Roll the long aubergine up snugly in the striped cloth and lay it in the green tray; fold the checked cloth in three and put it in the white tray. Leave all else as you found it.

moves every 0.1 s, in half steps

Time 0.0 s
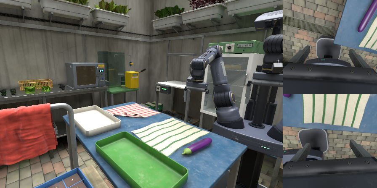C513 R583565461500600500424500566110e630487520 L624544386500600500424500565110e700488404

R502498501 L502498501
B501498499
B502492498
B504483496
B506473493
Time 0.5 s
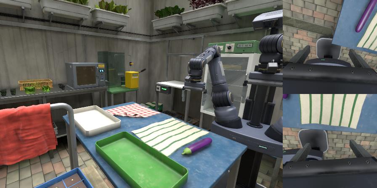C513 R579565464500600500425500566110e628487522 L619544388500600500425500566110e697488405

B509465491
L499500504 B511458489
B512451487
B513444485
B515438484
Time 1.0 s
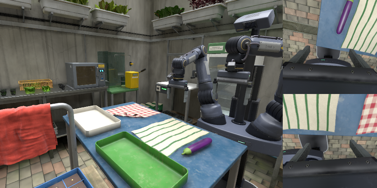C513 R556565481500600500428500569110e609487536 L593544404500600500428500569110e673488416

B516434483
B517432482
B517429481
B517428481
B517427481
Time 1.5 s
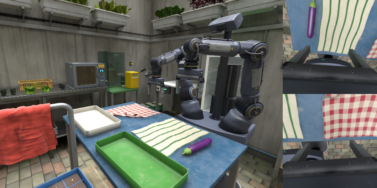C513 R524565508500600500433500574110e581487559 L555544428500600500433500574110e637488435

B517430481
B517431481
B515436483
B514440484
B513446486
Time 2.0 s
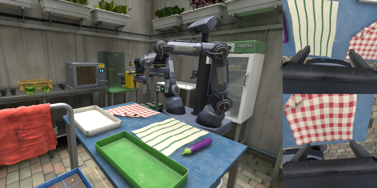C513 R496565535500600500438500578110e556487582 L523544454500600500438500578110e604488455

B512452487
B511459489
B508468492
B506476494
B503485496
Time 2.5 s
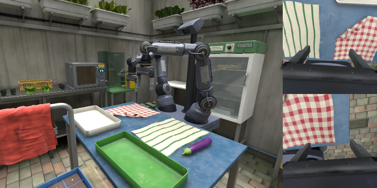C513 R482565549500600500440500580110e542487596 L506544467500600500440500580110e585488468

hold
hold
hold
hold
hold
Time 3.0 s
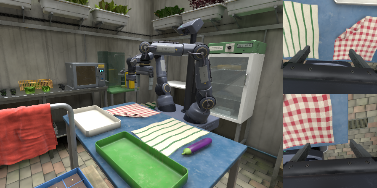C513 R482565550500600500440500580110e541487598 L505544468500600500440500580110e584488469

hold
hold
R505500476500490500496 L518508482
R506502450500478500490 L535518464500500500494
R509504426500468500500 L554530442
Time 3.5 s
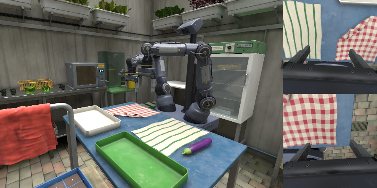C513 R482566543500600500432500574108e538487596 L510547463500600500440500580110e587488467

R509506415500464500485 L563536431500502500490
R509506409500462500500 L569538424
R509506411499462502494 L569538424500502500496
R509506411499460502500 L572540423
R509506411498462499494 L572540423500502500496
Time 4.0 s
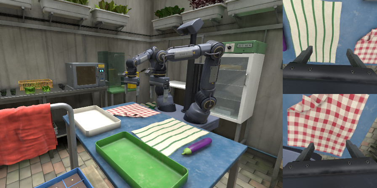C513 R484567520500600501411500546083e525487585 L527557443500600500441500581092e601486462

R509506409498462499500 L571540425
R509506409498460499494 L571540425500502500496
R508506413499462502500 L569540424
R508506413499462502494 L569540424498502499496
R509508411500462500500 L569540424
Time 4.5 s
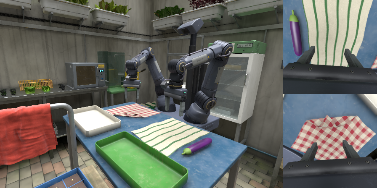C513 R486569497500600501401500513071e514490569 L545568423500600500443500582084e610487459

R508506413498462499495 L569538426500500500497
R509506411498460499500 L569540424500500500500
R509506411499460502494 L571542425500502500496
R509508411499462502500 L568540428
R507506410500462500494 L566538429
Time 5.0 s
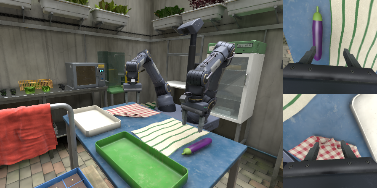C513 R487571473500600501402500478054e506496550 L563579404500600501444499583077e612488456

R507506410498462499500 L554530442
R508506413498460499494 L539520459
R507506415498462499500 L520508481498502499500
R507506415499462502497 L508502494498502499497
R506506429499468502500
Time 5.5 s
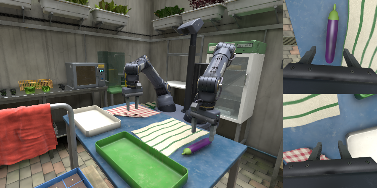C513 R489573450500600501416500446045e504508529 L569583396500600500445500583077e611489453

R505504445498474499500
R502502471498486499500
R502500492
hold
hold
hold
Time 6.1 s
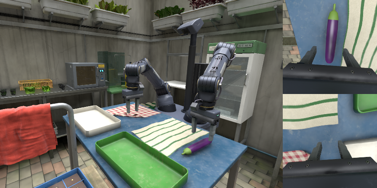C513 R490574444500600500421500439045e505513521 L569583396500600500445500583074e611489453

hold
hold
hold
R501496504 L501496504
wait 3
L501516504500498500495
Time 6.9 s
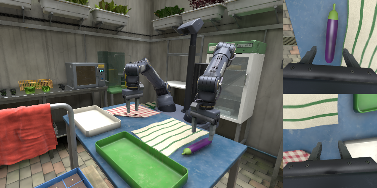C513 R490574445500600500420500439045e505512522 L569583396500600500445500583074e611489453

L501534504500498500486
L501550504
L503554505499500502469
L502550507
L501536504
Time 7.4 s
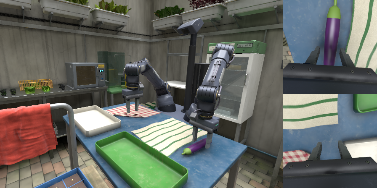C513 R490574445500600500420500439045e505512522 L570595397500600500444499583048e608491449

L501520504
hold
hold
hold
L499498502500500500497
L499498502500500500496
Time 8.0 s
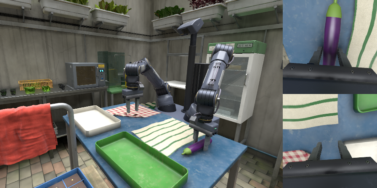C513 R490574445500600500420500439045e505512522 L570598397499600500444499583043e607492448

hold
hold
L501498502498500499497
hold
L501498502500500500497
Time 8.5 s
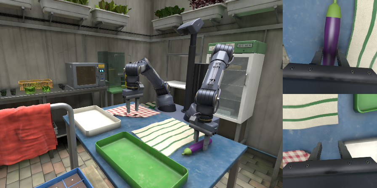C513 R490574445500600500420500439045e505512522 L570598397500600500444500583036e607492448

hold
hold
hold
L499474504500506500500
L496452507500516500500
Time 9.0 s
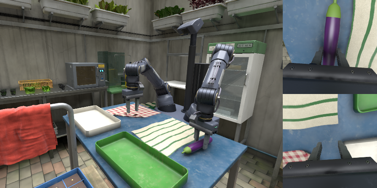C513 R490574445500600500420500439045e505512522 L570595397499600500446499584036e607491449

L489448516500526500500
L483460524500534500500
L479476529498538499500
L478488533498540499500
L476494535500540500500
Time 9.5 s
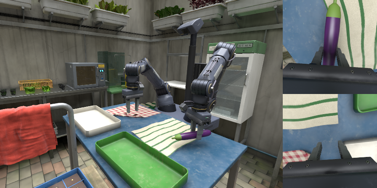C513 R490574445500600500420500439045e505512522 L565588403500600500476500597036e611489453

L476496535500540500500
L476498535500538500500
L476500535500538500500
L476500535500540500500
L476498535500540500500
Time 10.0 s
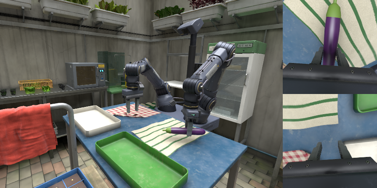C513 R490574445500600500420500439045e505512522 L558588412500600500511500599036e611489454

L476498535500540500500
L478498535500538500500
L476498535500540500500
L476498535500540500500
L476500535500538500500
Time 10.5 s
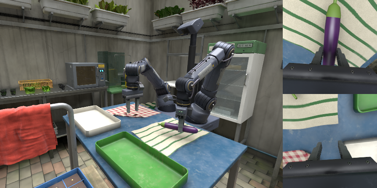C513 R490574445500600500420500439045e505512522 L552588420500600500545500589036e610489454

L475500537500540500500
L476500535500540500500
L478502533499538502500
L481514530499538502500
L485526525500534500500
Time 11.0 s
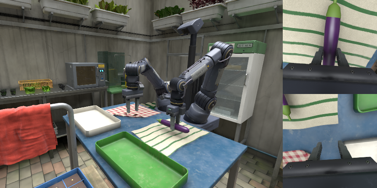C513 R490574445500600500420500439045e505512522 L546590428500600500573500568036e608489454

L489538516500526500500
L496538507500516500500
L501526502
hold
L501498502500500500497
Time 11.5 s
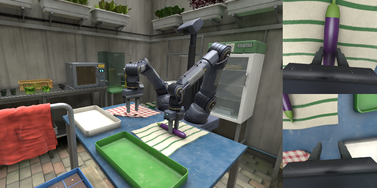C513 R490574445500600500420500439045e505512522 L545597429500600500580500561035e604490451

hold
L499498502
L500498500499500502496
L499498502499500502508
L501498502500500500497
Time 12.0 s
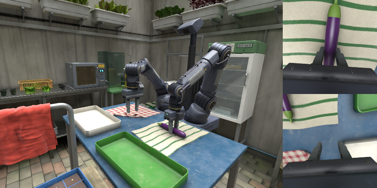C513 R490574445500600500420500439045e505512522 L545597429499600500580500560031e604490451

hold
hold
L501500502500500500525
hold
hold
hold
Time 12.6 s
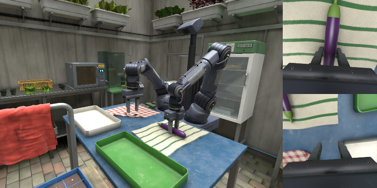C513 R490574445500600500420500439045e505512522 L545597429500600500580500560045e604490451

hold
hold
hold
L499482502
L500462500
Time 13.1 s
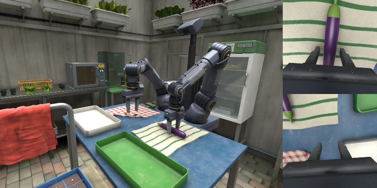C513 R490574445500600500420500439045e505512522 L545595429500600500580500560056e604490451

L496440493
L489428480500500500497
L475446456
L463476431
R510510488 L457504417
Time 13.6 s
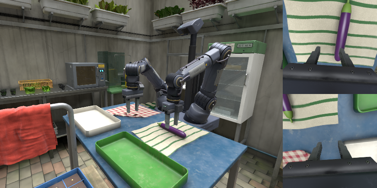C513 R490574445500600500420500439045e505512522 L539584418500600501580500560053e604490451

R523522471 L454510414498500499497
R541538449 L454510412
R552548434 L457508417499500502497e440538462
R552548436 L464506429
R541540449 L473506449
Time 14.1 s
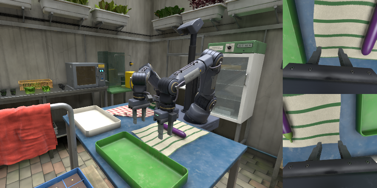C513 R500585430500600500421500439045e511521509 L528586397500600501580500560047e589499441

R524520474 L485502473
R510506493 L494498492498500499500
L499496502
L501498504498500499497
hold
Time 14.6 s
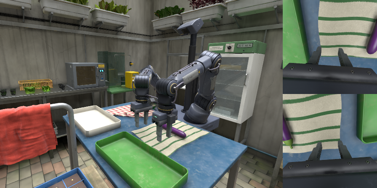C513 R502586428500600500420500439045e513524506 L527587395500600500580500560047e587502439

R499508502 L502508501
R500522500 L502522499
R502536501 L504536499
R502540501 L506540500
R501538502 L506536500
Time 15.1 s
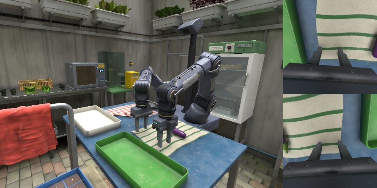C513 R502594427500600500420500439045e512526505 L528594394500600500580500560044e586503437

R501534502 L504532499
R501520502 L504520501
L503508503
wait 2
R499498502
R499500502 L499500502
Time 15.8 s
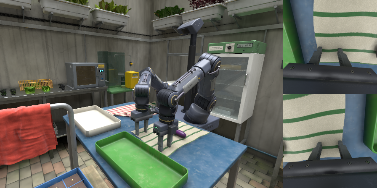C513 R503598427500600500420500439045e511528505 L529598394500600500580500560044e585504436

R501504502500500500496 L499502502500500500496
L499502502
hold
R499502502500500500496 L501502502
R499504502 L501504502500500500496
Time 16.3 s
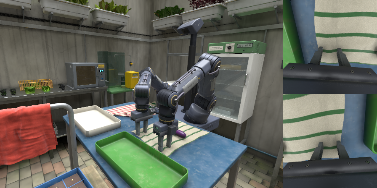C513 R503598427500600500420500439037e511528504 L528598394500600500580500560040e585505436

R501504504500500500496
L501504502500500500496
R499506504500500500496
L501506502500500500496
R499506502500500500496
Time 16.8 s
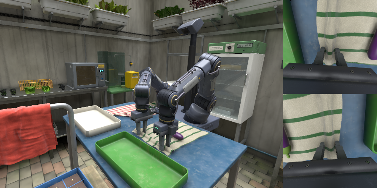C513 R503598427500600500420500439029e511528505 L529598394500600500580501560029e585505436

L501504502500500500496
R499504502500500500496
L501504502500500500496
R501504504500500500496
L501504502501500498496
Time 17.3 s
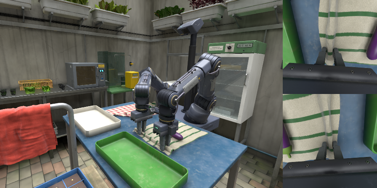C513 R503598427500600499420500439018e511528505 L528598394499600500580501560021e585505436

R501506504502500501496
L501504502500500500496
R499504502500500500496
L501504502500500500497
R501506504500500500497
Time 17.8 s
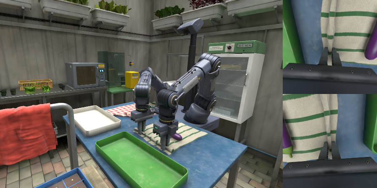C513 R503598427500600500420499440009e511528504 L528598394499600500580501560010e585505436

L501504502501500498497
R501504504500500500497
L503506503500500500497
hold
R499506504502500499500 L503504503
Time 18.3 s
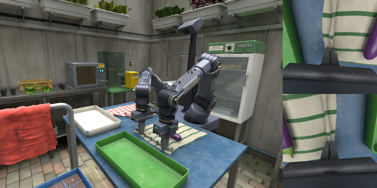C513 R503598427499600499420499440002e511527505 L528598394499600500580501560002e585505436

hold
R501506504500500500506
hold
hold
hold
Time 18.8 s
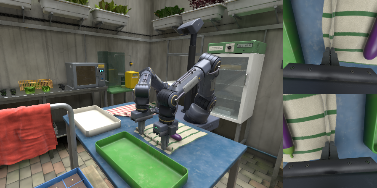C513 R503598427500600499420499440002e511527505 L528598394499600500580501560002e585505436

hold
hold
hold
R511488513499500502490 L514486510500500500500
R523468523499500504500 L526468520497500503500
R536444533496500507500 L537444529494500507500
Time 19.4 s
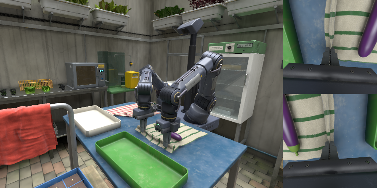C513 R506594429498600498420497440002e512523507 L531594396498600499580503560002e588502438

R543432539496500507500 L546432536494498507500
R550430545495500509500 L553430540493498509500
R555440549495500509500 L558440544493500509500
R562454553493498509500 L565452548493500509500
R565466556493500509500 L571466551494500507500
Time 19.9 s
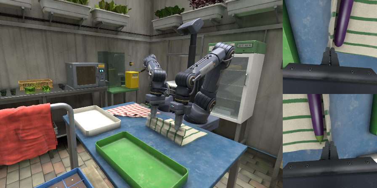C513 R520580441490599492421488440002e517506520 L546580407490599493579512560002e608490451

R569486559 L574486554495500505500
R569508559502500501500 L572506554498500499500
R564532553506500493500 L567528550504500493500
R552546544510500488500 L557544541508500488500
R530554527515500483500 L535554524514500481500
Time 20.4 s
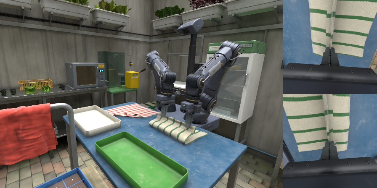C513 R536585453494600495421492439002e521498527 L562585419493600496579508560002e622487460

R507554510519500478500 L511554505517500478500
R492552500517500478500 L495550495517500476500
R488542497514500481500 L494542492512500479500
R494524500510500488500 L497524495508498488500
R497510503
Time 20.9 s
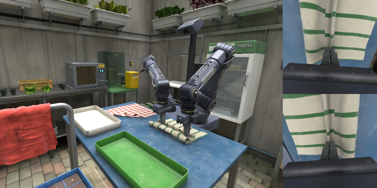C513 R535595452509599507421511440002e515507520 L561595418508599507579489560002e609491450

hold
hold
R499498502500500500500 L499498502500500500500
hold
hold
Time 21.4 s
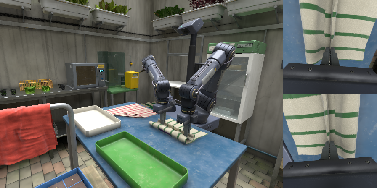C513 R535595452508599506421511440002e515507520 L561595419508599508579489560002e609491450

hold
L499498502
hold
hold
R501498502
R501498502500500500514 L501498502500500500514
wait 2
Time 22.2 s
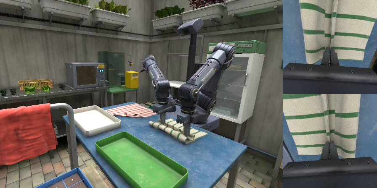C513 R535595452508599507421511440002e515507520 L561595419508599508579489560002e609491450

hold
R499498502500500500507 L501498502500500500505
R499484502 L500484500498500499500
R498464501499500502510 L501464498496500501510
R509452511496500505500 L514450508495500505500
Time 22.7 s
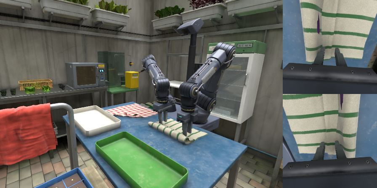C513 R535592452508599507421511440031e516506521 L561592418508599507579490560031e610490452

R532450528493500509510 L534450528494500507510
R560468546493500509500 L557466547494500507500
R573490556494500507505 L570490559494500507504
R568506553496500505500 L568506555494500507500
R554508542496500505500 L552508544496500505500
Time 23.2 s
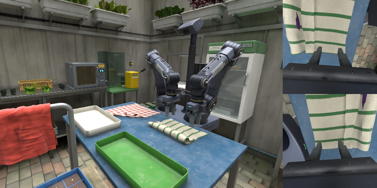C513 R549586463502600502420502439046e523497529 L575586429502600501579498561045e629487466

R532504526 L530504527
hold
L503500505
R499500502
hold
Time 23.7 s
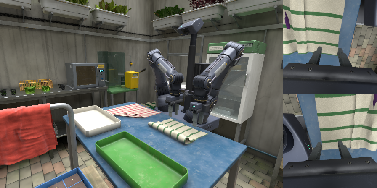C513 R553586466500600501420501439046e525495531 L578586432501600501579499561045e633487470

R501508502 L499506502
R499520502 L499520502
R497534503 L499534504
R497540503 L499540504
R497538503 L499538504
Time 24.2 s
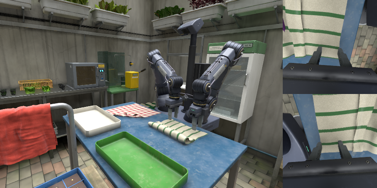C513 R552593466500600501420501439046e524497528 L578593432501600501579499561045e629487467

R499534504 L499532504
R499522504 L499520504
L501508504
hold
hold
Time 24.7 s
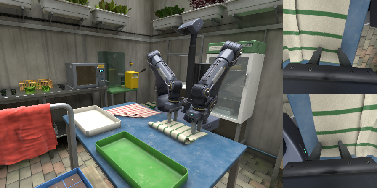C513 R552598466500600501420501439046e524498526 L578598433501600501579499561045e626487464

hold
R501500502 L499500502
R501504502500500500496 L499502502500500500496
hold
L501500502
R499502504500500500496
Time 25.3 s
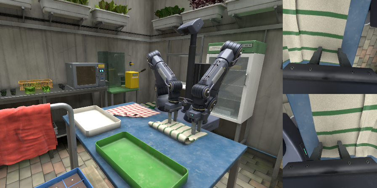C513 R552598466500600501420501439042e524498526 L578598432501600501579499561041e626487464

L501500502498500499496
R499504502500500500496
L499502502500500500496
R501504502500500500496
L501502502500500500496
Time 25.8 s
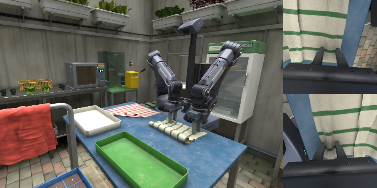C513 R552598466500600501420500440030e524498526 L578598432501600500579499561033e626487464

R501504504500500500496
L501504502500500500496
R501504504500500500496
L501502502500500500496
R499504502502500501496
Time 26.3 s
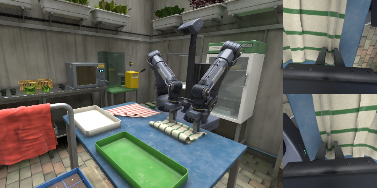C513 R552598466500600500420500440022e524498526 L578598432500600500579500561021e626487464

L501502502500500500496
R499504502500500500496 L501504502
L499504502500500500496
R499504502500500500496
L499502502500500500497
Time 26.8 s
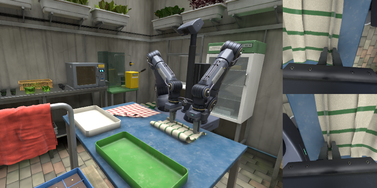C513 R552598466500600501420501440010e524498526 L578598432500600500580499561013e626487464

R499504502500500500497
L501502502500500500497
R501504504500500500497 L501504502
L501504502500500500497
hold
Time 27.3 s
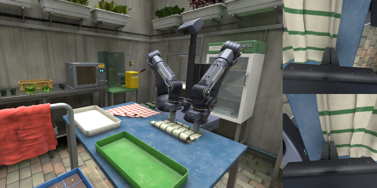C513 R552598466500600500420500440002e524498526 L578598432500600500579499561002e626487464

L499502502
hold
R499506504502500501506
hold
hold
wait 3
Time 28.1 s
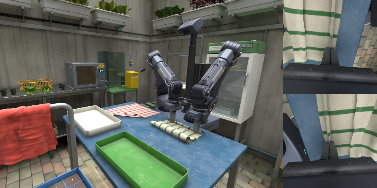C513 R552598466500600501420501440002e524498526 L578598432501600501579499561002e626487464

R488486497501500498490 L491484493
R479466488 L480464484501500498500
R467444478503500497500 L466444474503500497500
R458432472504500495500 L459434468504500495500
R449432467504500495500 L453432462504502495500
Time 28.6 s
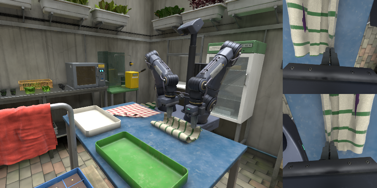C513 R544587460504600503420505440002e521498528 L570586426503600503579496561002e625487462

R444440463504500495500 L447440460504500493500
R439452458506500493500 L440452454505500491500
R432462454508500492500 L436462448507500491500
R431480451509500490500 L434480448507500490500
R429494451507500490500 L432494447507500490500
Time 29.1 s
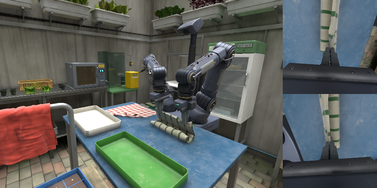C513 R528577448512599508421514440002e516505521 L554577414511599509579486560002e610490452

R432514454507500491500 L435512450507500490500
R434526454508500492500 L439526452507500490500
R444538461508500492500 L447538458505500489500
R453548468507500491500 L454546464505500491500
R468554481506500493500 L471552477504500493500
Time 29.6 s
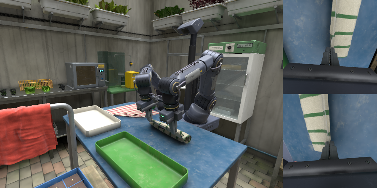C513 R514585437520597515423525441002e512522507 L539585403519597515577475558002e589501439

R484554491 L489554488502500494500
R496550499502500499500 L499550496501500496500
R499544502502500499500 L502544499
R498528501 L501528498
hold
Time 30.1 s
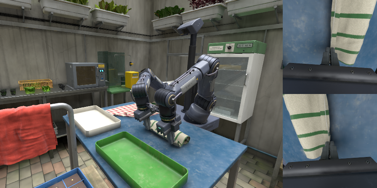C513 R512595436522596517424528442002e511530503 L538595402521596517577473558002e583506435

R501502504500500500500
L504500501
R501500504500500500514 L504500501499500498514
hold
hold
hold
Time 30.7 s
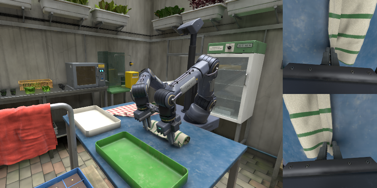C513 R512595436522596517424528442016e511530504 L538595402522596517577472558004e583507435

R501500502
hold
R501498502500500500503 L499496502499500502503
R498484499497500503500 L496484499499500504500
R493466496494500507508 L492466498496500507510
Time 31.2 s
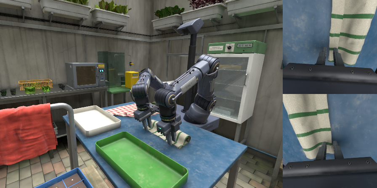C513 R512595436521596517424527441019e511530504 L538594401521596516577473558019e583506435

R485442502490500512500 L489444503490500512500
R480430513487500515508 L488430513487500515516
R481440538487500517500 L497444541487500517500
R481464567487500515507 L507470571487500515516
R482478586489500516500 L512488589487500515500
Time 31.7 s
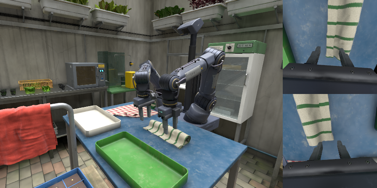C513 R508581442509599507421511439042e510514516 L537582408509599507579489560059e594496444

R481484588490500514503 L514494589490500514507
R488488571491500510500 L513496572493500510500
R490492549494500507500 L509496550496500507500
R494496527 L504498528496500505500
R499498512499500502500 L503498513
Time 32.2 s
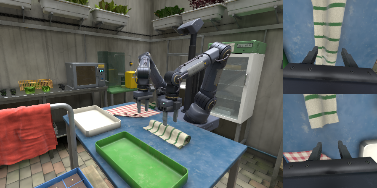C513 R504579458500600500421500439045e509501534 L539581424500600500580500560066e605490452

L501498504500500500500
hold
hold
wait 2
R502500501
hold
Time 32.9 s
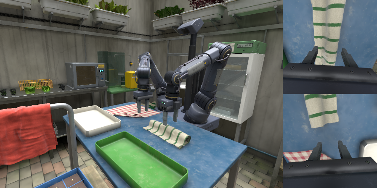C513 R504579458500600500421500439045e509501534 L539581424500600500580500560066e605490453

hold
R501498502
hold
L501506502
L507524506
L510542509
L509556507
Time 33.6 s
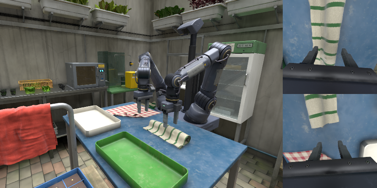C513 R504579458500600500421500439045e509501534 L540586425500600500580500560066e604490452

L505558504500502500484
L501552502
L501538502
hold
hold
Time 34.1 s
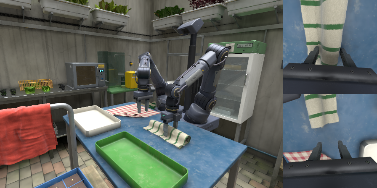C513 R504579458500600500421500439045e509501534 L541597425500600500580500560053e600492449

L501498502
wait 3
L499498502500500500497
hold
L501498502500500500496
hold
hold
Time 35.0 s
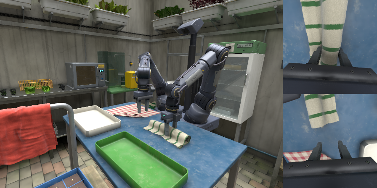C513 R504579458500600500421500439045e509501534 L541597425500600500580500560046e600492449

L499498502500500500497
hold
L501500502500500500497
hold
L501498502500500500497
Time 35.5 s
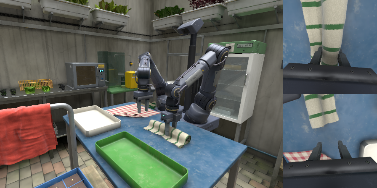C513 R504579458500600500421500439045e509501534 L541597425500600500580500560040e600492449

hold
L499498502500500500497
hold
hold
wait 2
L502474501
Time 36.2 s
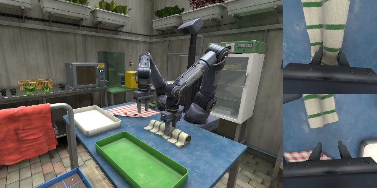C513 R504579458500600500421500439045e509501534 L541597426500600501580499560037e600492449

L500446500
L494416492498498501500
L485404479
L469414454497498503500
L455436431496496505500
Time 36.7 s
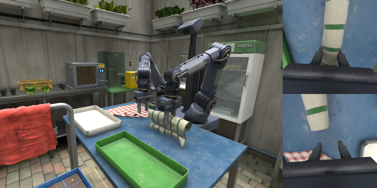C513 R504579458500600500421500439045e509501534 L536577419498600499579502561037e604490452

L447460414496494505500
L443476407496494505500
L441484406496496505500
L441484406495496505500
L441484408494494507500
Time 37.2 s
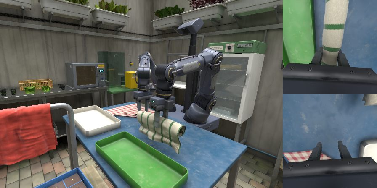C513 R504579458500600500421500439045e509501534 L521572394495600496576507564037e590498442

L445486414494494507500
L456488429495496505500
L467490447495496503500
L482492474497498503500
L494494492
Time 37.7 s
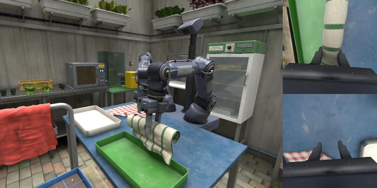C513 R504579458500600500421500439045e509501534 L512570380492599493574511566037e578509435

hold
hold
hold
hold
hold
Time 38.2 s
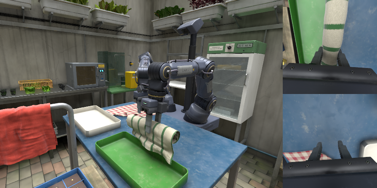C513 R504579458500600500421500439045e509501534 L512570380491599493574511566037e578509435

hold
hold
hold
hold
hold
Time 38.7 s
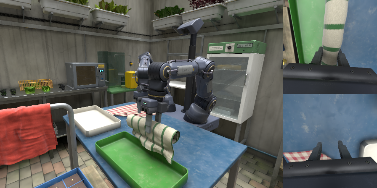C513 R504579458500600500421500439045e509501534 L512570380491599493574511566037e578509435

hold
hold
L489502487498494501500
L477512473496488505500
L474536468494488507500
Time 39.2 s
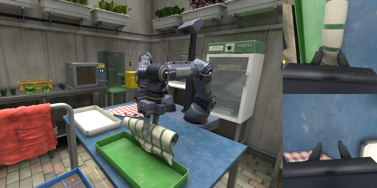C513 R504579458500600500421500439045e509501534 L509572376490599491570514570037e575512434

L479552473492490508500
L479558478492496508500
L477554479492502508500
L471548477492506508500
L468540474491508510500
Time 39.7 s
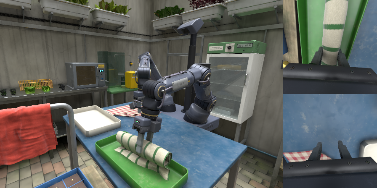C513 R504579458500600500421500439045e509501534 L503586369483597484569523569037e572518431

L468538472492508508500
L472534475492508506500
L478526483
L484520489497502503500
L493510496
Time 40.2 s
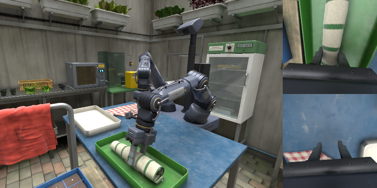C513 R504579458500600500421500439045e509501534 L496594364478596480571529564037e568526427

L498502499
hold
hold
L501498502500500500516
hold
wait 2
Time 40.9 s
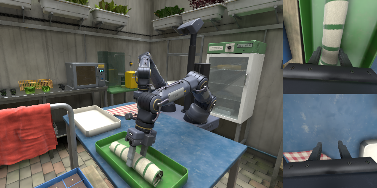C513 R504579458500600500421500439045e509501534 L496595364478596480571529564053e567527427

hold
hold
L501494504
L506474508
L513450514
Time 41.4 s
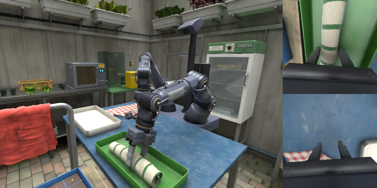C513 R504579458500600500421500439045e509501534 L497593364478596480571529564053e568526427

L519422522
L522410533
L520426560503502497500
L518454584504502495500
L514480606505502495500
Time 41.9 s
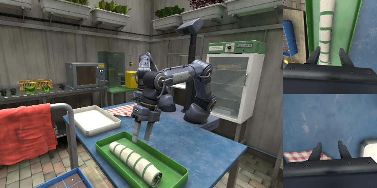C513 R504579458500600500421500439045e509501534 L501576376479596482572528564053e575511435

L514496612505500495497
L512504613506500493500
R498498506 L511504615506502493500
R492498527 L510504611504502493500
R484500556 L512504613505502495500
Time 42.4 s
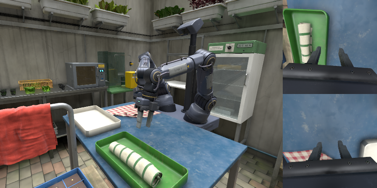C513 R504579459500600500421500439045e509500535 L504576404484598486573521564050e582499445

R475502587 L511504615505502495500
R469502603500498500500 L510504611505502495500
R466502613 L510504613506502493500e504480538
R466502613 L510504611506500493500e500482535
R465502615 L512504613504500493500
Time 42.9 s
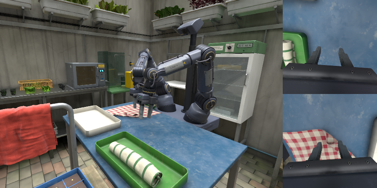C513 R496580485500600500421500438045e509493557 L507578433489599490575515564050e586492455

R466502613502498501500 L512504612504502495497
R467502615 L512504613505502495500
R468502614500498500500 L510504611506502493496
R465502615 L512504612506502493500
R466502613 L512506612506500493500
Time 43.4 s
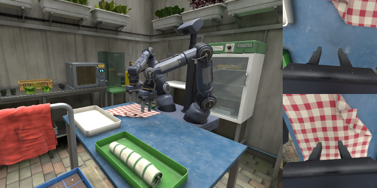C513 R487580514500600499422500437045e517489579 L509579462494600494577508564046e585490462

R467500609502498501500 L513504610505500495500
R468502605 L511504609505502495500
R475502589 L511504609505502495500
R482500564 L512506603505502495500
R492498535 L511504586504502495500
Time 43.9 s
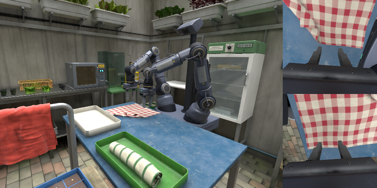C513 R479581538500600500423500437045e527487589 L512581490498600498577502563046e581489470

L508502560503500497500
R502498501 L503500532
hold
hold
L502498499
hold
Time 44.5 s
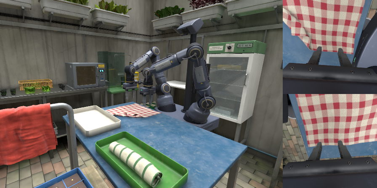C513 R479581540500600500423500437045e528487590 L513581498500600500577500563046e579489473

hold
L504498499
R502500499 L505500497
hold
hold
hold
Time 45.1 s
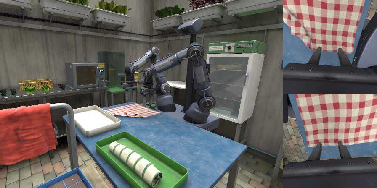C513 R479581540500600500423500437045e528487590 L513581498500600500577500563046e579489473

R502518499 L502518501
R502540501 L504540501500502500500
R500558500 L504558501
R500560500 L504560501
R502554501 L503554503
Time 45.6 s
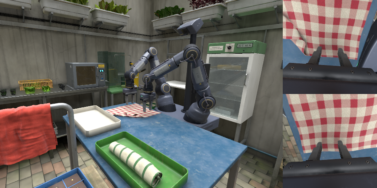C513 R479593540500600500423500437045e522488587 L513593498500600500578500563046e575491473

R502544501500502500500 L506544502
R502526501 L504526501
hold
L502500501
hold
hold
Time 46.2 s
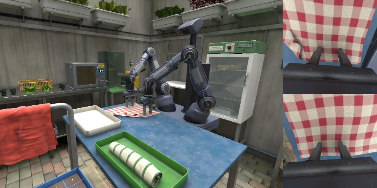C513 R478598540500600500422500437045e518489585 L514598498500600500578500563046e571492474

R502500499 L502500499
R502502499499500502496 L502502499500502500496
hold
R502502501500500500500 L502502501500500500500
hold
R502504501 L502504501500500500496
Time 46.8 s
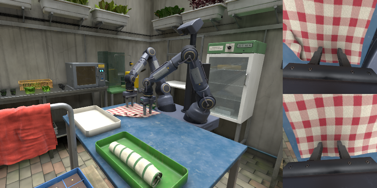C513 R478598540500600500422500437041e518489585 L514598498500600500578500562042e571492474

R502504501500500500496
L502504501500500500496
R502504501500500500496
L502504501500500500496
R504502501500500500496
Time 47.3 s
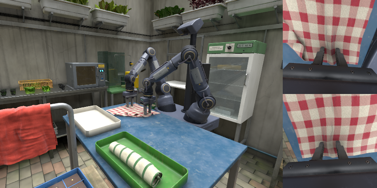C513 R478598540500600500422500437033e518489585 L514598498500600500578500562030e571493474

L502504499500500500496
R502504501500500500496
L504504499500500500496
R502502501500500500496
L504504501500500500496
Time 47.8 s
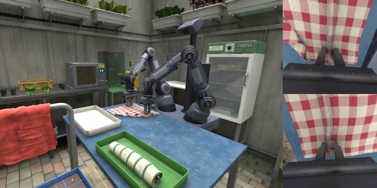C513 R478598540500600500422500437022e518489585 L513598498500600500578500562023e571493473

R504504501500500500496
L502504501500500500496
R504504501500500500496
L502504499500500500496
R502502501500500500496
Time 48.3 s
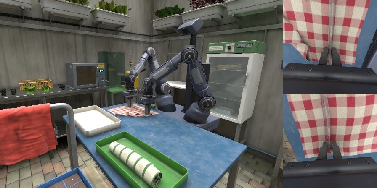C513 R478598540500600500422500437014e518489585 L513598498500600500578500562011e571493473

L504504499500500500497
R502504501500500500497
L504504499500500500497
R502504501500500500497
hold
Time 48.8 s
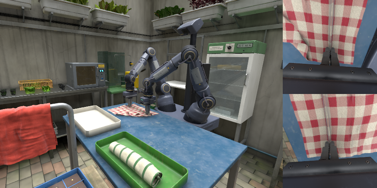C513 R479598540500600500422500437002e518489585 L514598498500600500578500562002e571492473

hold
R502502499
L502504499500500500506
R502502501500500500506
hold
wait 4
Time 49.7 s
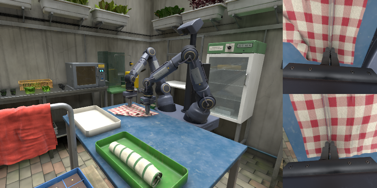C513 R479598540500600500422500437002e518489585 L514598498500600500578500562002e571492473

R497478497497500503500 L497478495495500503500
R490450493493500509500 L492450492492500508500
R484416489490500514500 L487418488490500514500
R482398484487500515500 L482400482487500515500
R472390480485502517500 L472390473485500517500
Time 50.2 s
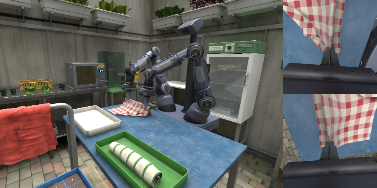C513 R474580537490599492423488438002e528487590 L510581495490599492578512562002e580488474

R464394473484500518500 L465394469484500518500
R452400464486500519500 L453400460484500518500
R442410456486500519500 L445408453484500518500
R429422449486500519500 L433420444485500517500
R423434443486500519500 L426434439485500517500
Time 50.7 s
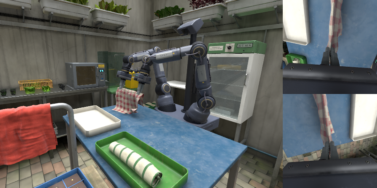C513 R460557526475595480426468441002e531487592 L495557484475595480574532559002e585487474

R416444437487500517500 L419446433485498517500
R413450434487500517500 L414452430485498517500
R412458436487500517500 L415458432487498515500
R413458434487500517500 L414458430487500515500
R413458434489500518500 L414456430487500517500
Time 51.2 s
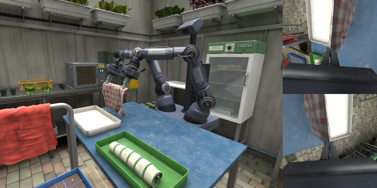C513 R437545509463588469432452445002e518489582 L472545467463588470568548555002e573491474

R416460437489500516500 L419460433487498515500
R432466447490500514500 L434466446488498513500
R448474462493500510500 L451476459491500510500
R474486482496500507500 L477486477
L494494490
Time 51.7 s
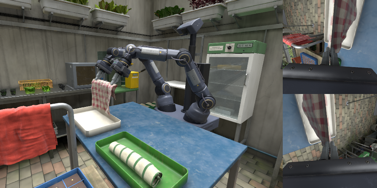C513 R424538499456582463436443448002e508493574 L459538457456582464564557552002e563497474

hold
L502502499
hold
R499514502 L501514498
R496534499 L501536498498498501500
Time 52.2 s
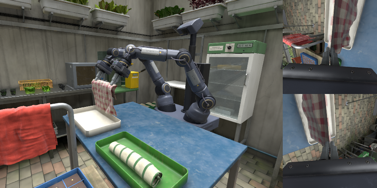C513 R424540499456582463437443448002e508493574 L459540456456582463564557552002e563497474

R491556495499500502500 L493556494
R484568491 L487568488
R474570482499500502500 L477570479
R462562473 L468562468
R455554467 L459554461
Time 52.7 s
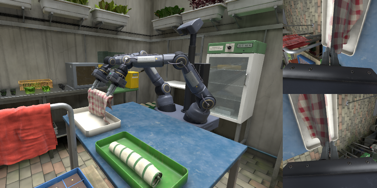C513 R417555494456581462437442448002e502497570 L452555451456581462563558551002e558501473

R454552464 L456552458
R452550464502500501500 L456550458
R452550464 L456550458
R457546467502502501500 L459546461
R464538473 L466540467502500501500
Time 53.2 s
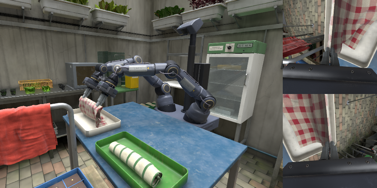C513 R405567484456582463437443448002e490507559 L440567442456582463563558552002e546515470

R476526481 L479526478
R490512493500500500500 L493512488500500500500
hold
hold
hold
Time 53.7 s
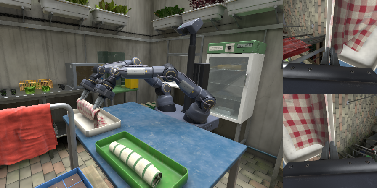C513 R403569482456582463437443448002e487511555 L438569440456582463563558552002e542520469

R499526502502500499500 L502526499501500498500
R501548502505500497500 L504548499504500495500
R509564511505500495500 L513564506504498493500
R521562521505502495500 L525560515505498495500
R534558533505502495500 L538558527505500495500
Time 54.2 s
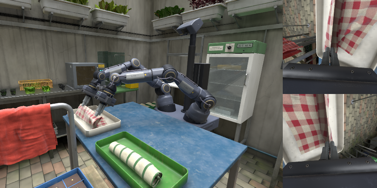C513 R405582484459585465435447446002e486513555 L440581442459584466565554554002e542521468

R543554537505500495500 L543552531504500495500
R543546539505500497500 L542548528
R540544536 L535544524503500497500
R535540531502500499500 L530540519
R530536527 L525534515
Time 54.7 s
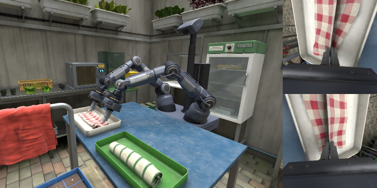C513 R415593491461586467434449445002e489509560 L448592448461586468567551555002e545516469

R517522519502502499500 L518522509501500498500
hold
hold
L504504499
R501498502 L503500497
R491486495500500500500 L494486490
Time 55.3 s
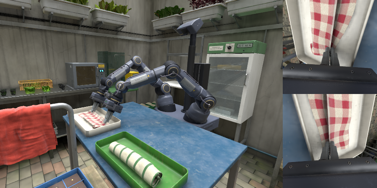C513 R416594492461587468433450445002e489508561 L449594449461586468567550554002e546515469

R479470486499500502500 L486470484498498501500
R471454479499500504500 L477456477497498503500
R468444474496500505500 L474444474496500505500
R471434477496500505500 L476436475496500505500
R474430480496500505500 L481430480496500505500
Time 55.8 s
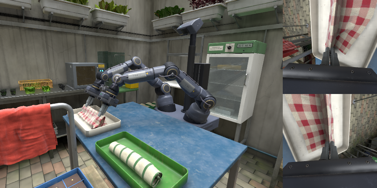C513 R408580486459584465435446446002e488510559 L442580443459584465565554553002e544517468

R483428487496502505500 L489428487496500505500
R486426490496502507500 L493424490495500505500
R486428490496500507500 L493428490495500505500
R484440489496500505500 L489440487495498505500
R479478486496500505500 L481480480496498505500
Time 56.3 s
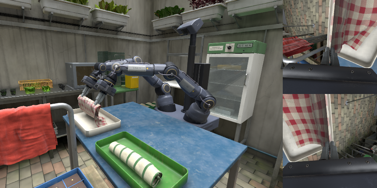C513 R404563483455581462437441449002e489509557 L439563440455581462562559551002e544517470

R478520483 L476522475497500503500
R478542483 L474542474
R483536487 L479536478
R491522495499502502500 L489522487499500502500
hold
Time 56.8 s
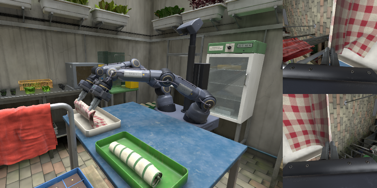C513 R399570479454580461438440449002e486514553 L433570436454580462562560551002e538526469

hold
hold
hold
R506522508505500497500 L513522506503500497500
R513542514508500494500 L525542515506500493500
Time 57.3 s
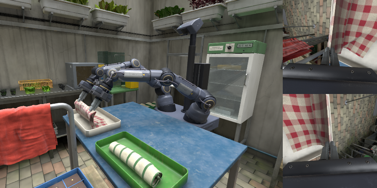C513 R400573480455581462437442448002e486514553 L434572437455581463563559551002e539526468

R521556521508500492500 L533556522507498491500
R528556525507500491500 L539556525507498491500
R536554533506500493500 L543554531507500491500
R543554539505500495500 L547554534506500493500
R543550539505502497500 L545550531504500495500
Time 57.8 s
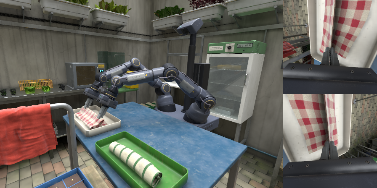C513 R408586486460585466434448445002e486512557 L443586444460585467566552554002e543519468

R540548536505502497500 L542548528
R533542530 L535542524
R528536527502500499500 L530536519502500499500
R518524518 L520524512
hold
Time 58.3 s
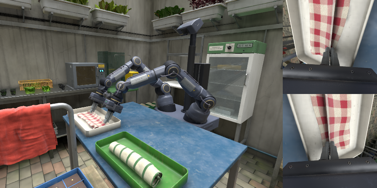C513 R415594491461586468434450445002e488509560 L449594449461586468567551554002e546515469

R503502505 L506504500501498498500
L506502500
hold
R501502504500500500518 L504502499500500500518
L504502499
hold
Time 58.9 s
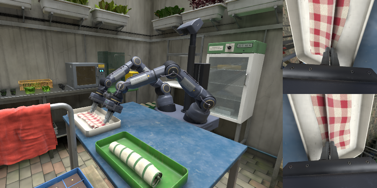C513 R415594492462586467434450445002e488509560 L449594449461586468567550555002e546515469

R503500505
hold
L503500503
L503498503
R511486505502500499500 L510486507
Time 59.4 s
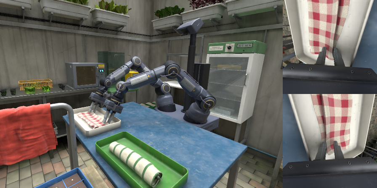C513 R415594492462587468433450445020e488509560 L450594449462587468567550555020e546515469

R520468512 L519468514501500498500
R529444521503500497500 L529446523503500497500
R537430529504500495514 L537430529504500495514
R541420532506500493500 L541420532506500493500
R541416532509500490532 L540416534509500490532
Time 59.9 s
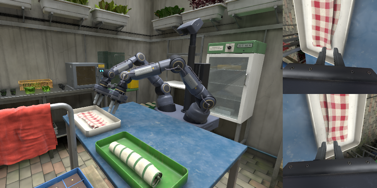C513 R423579499465589471431455443026e496501567 L458579456465589471569545557020e553506471

R538414527512500487500 L541416530513500485500
R534416526513500483527 L537416529513500483539
R529432521513500485500 L531430523512500487500
R522450517509500490500 L522452517509500490500
R512472508505500495500 L514474508
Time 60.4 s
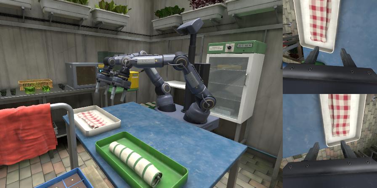C513 R430562505476595480427468439060e501497569 L465562462476595480573532560061e558502470

R506488502
hold
L502498501
L502498501
hold
hold
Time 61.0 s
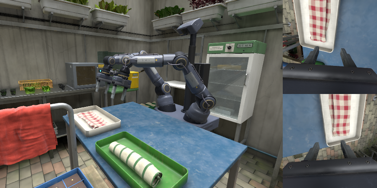C513 R430561505476595480427469439060e502497569 L465561462476595480573531560061e558502471

hold
hold
hold
hold
hold
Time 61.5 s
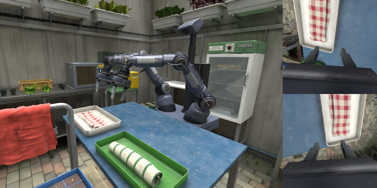C513 R430561505476595480427469439060e501497569 L465561462476595480573531560061e558502471

done
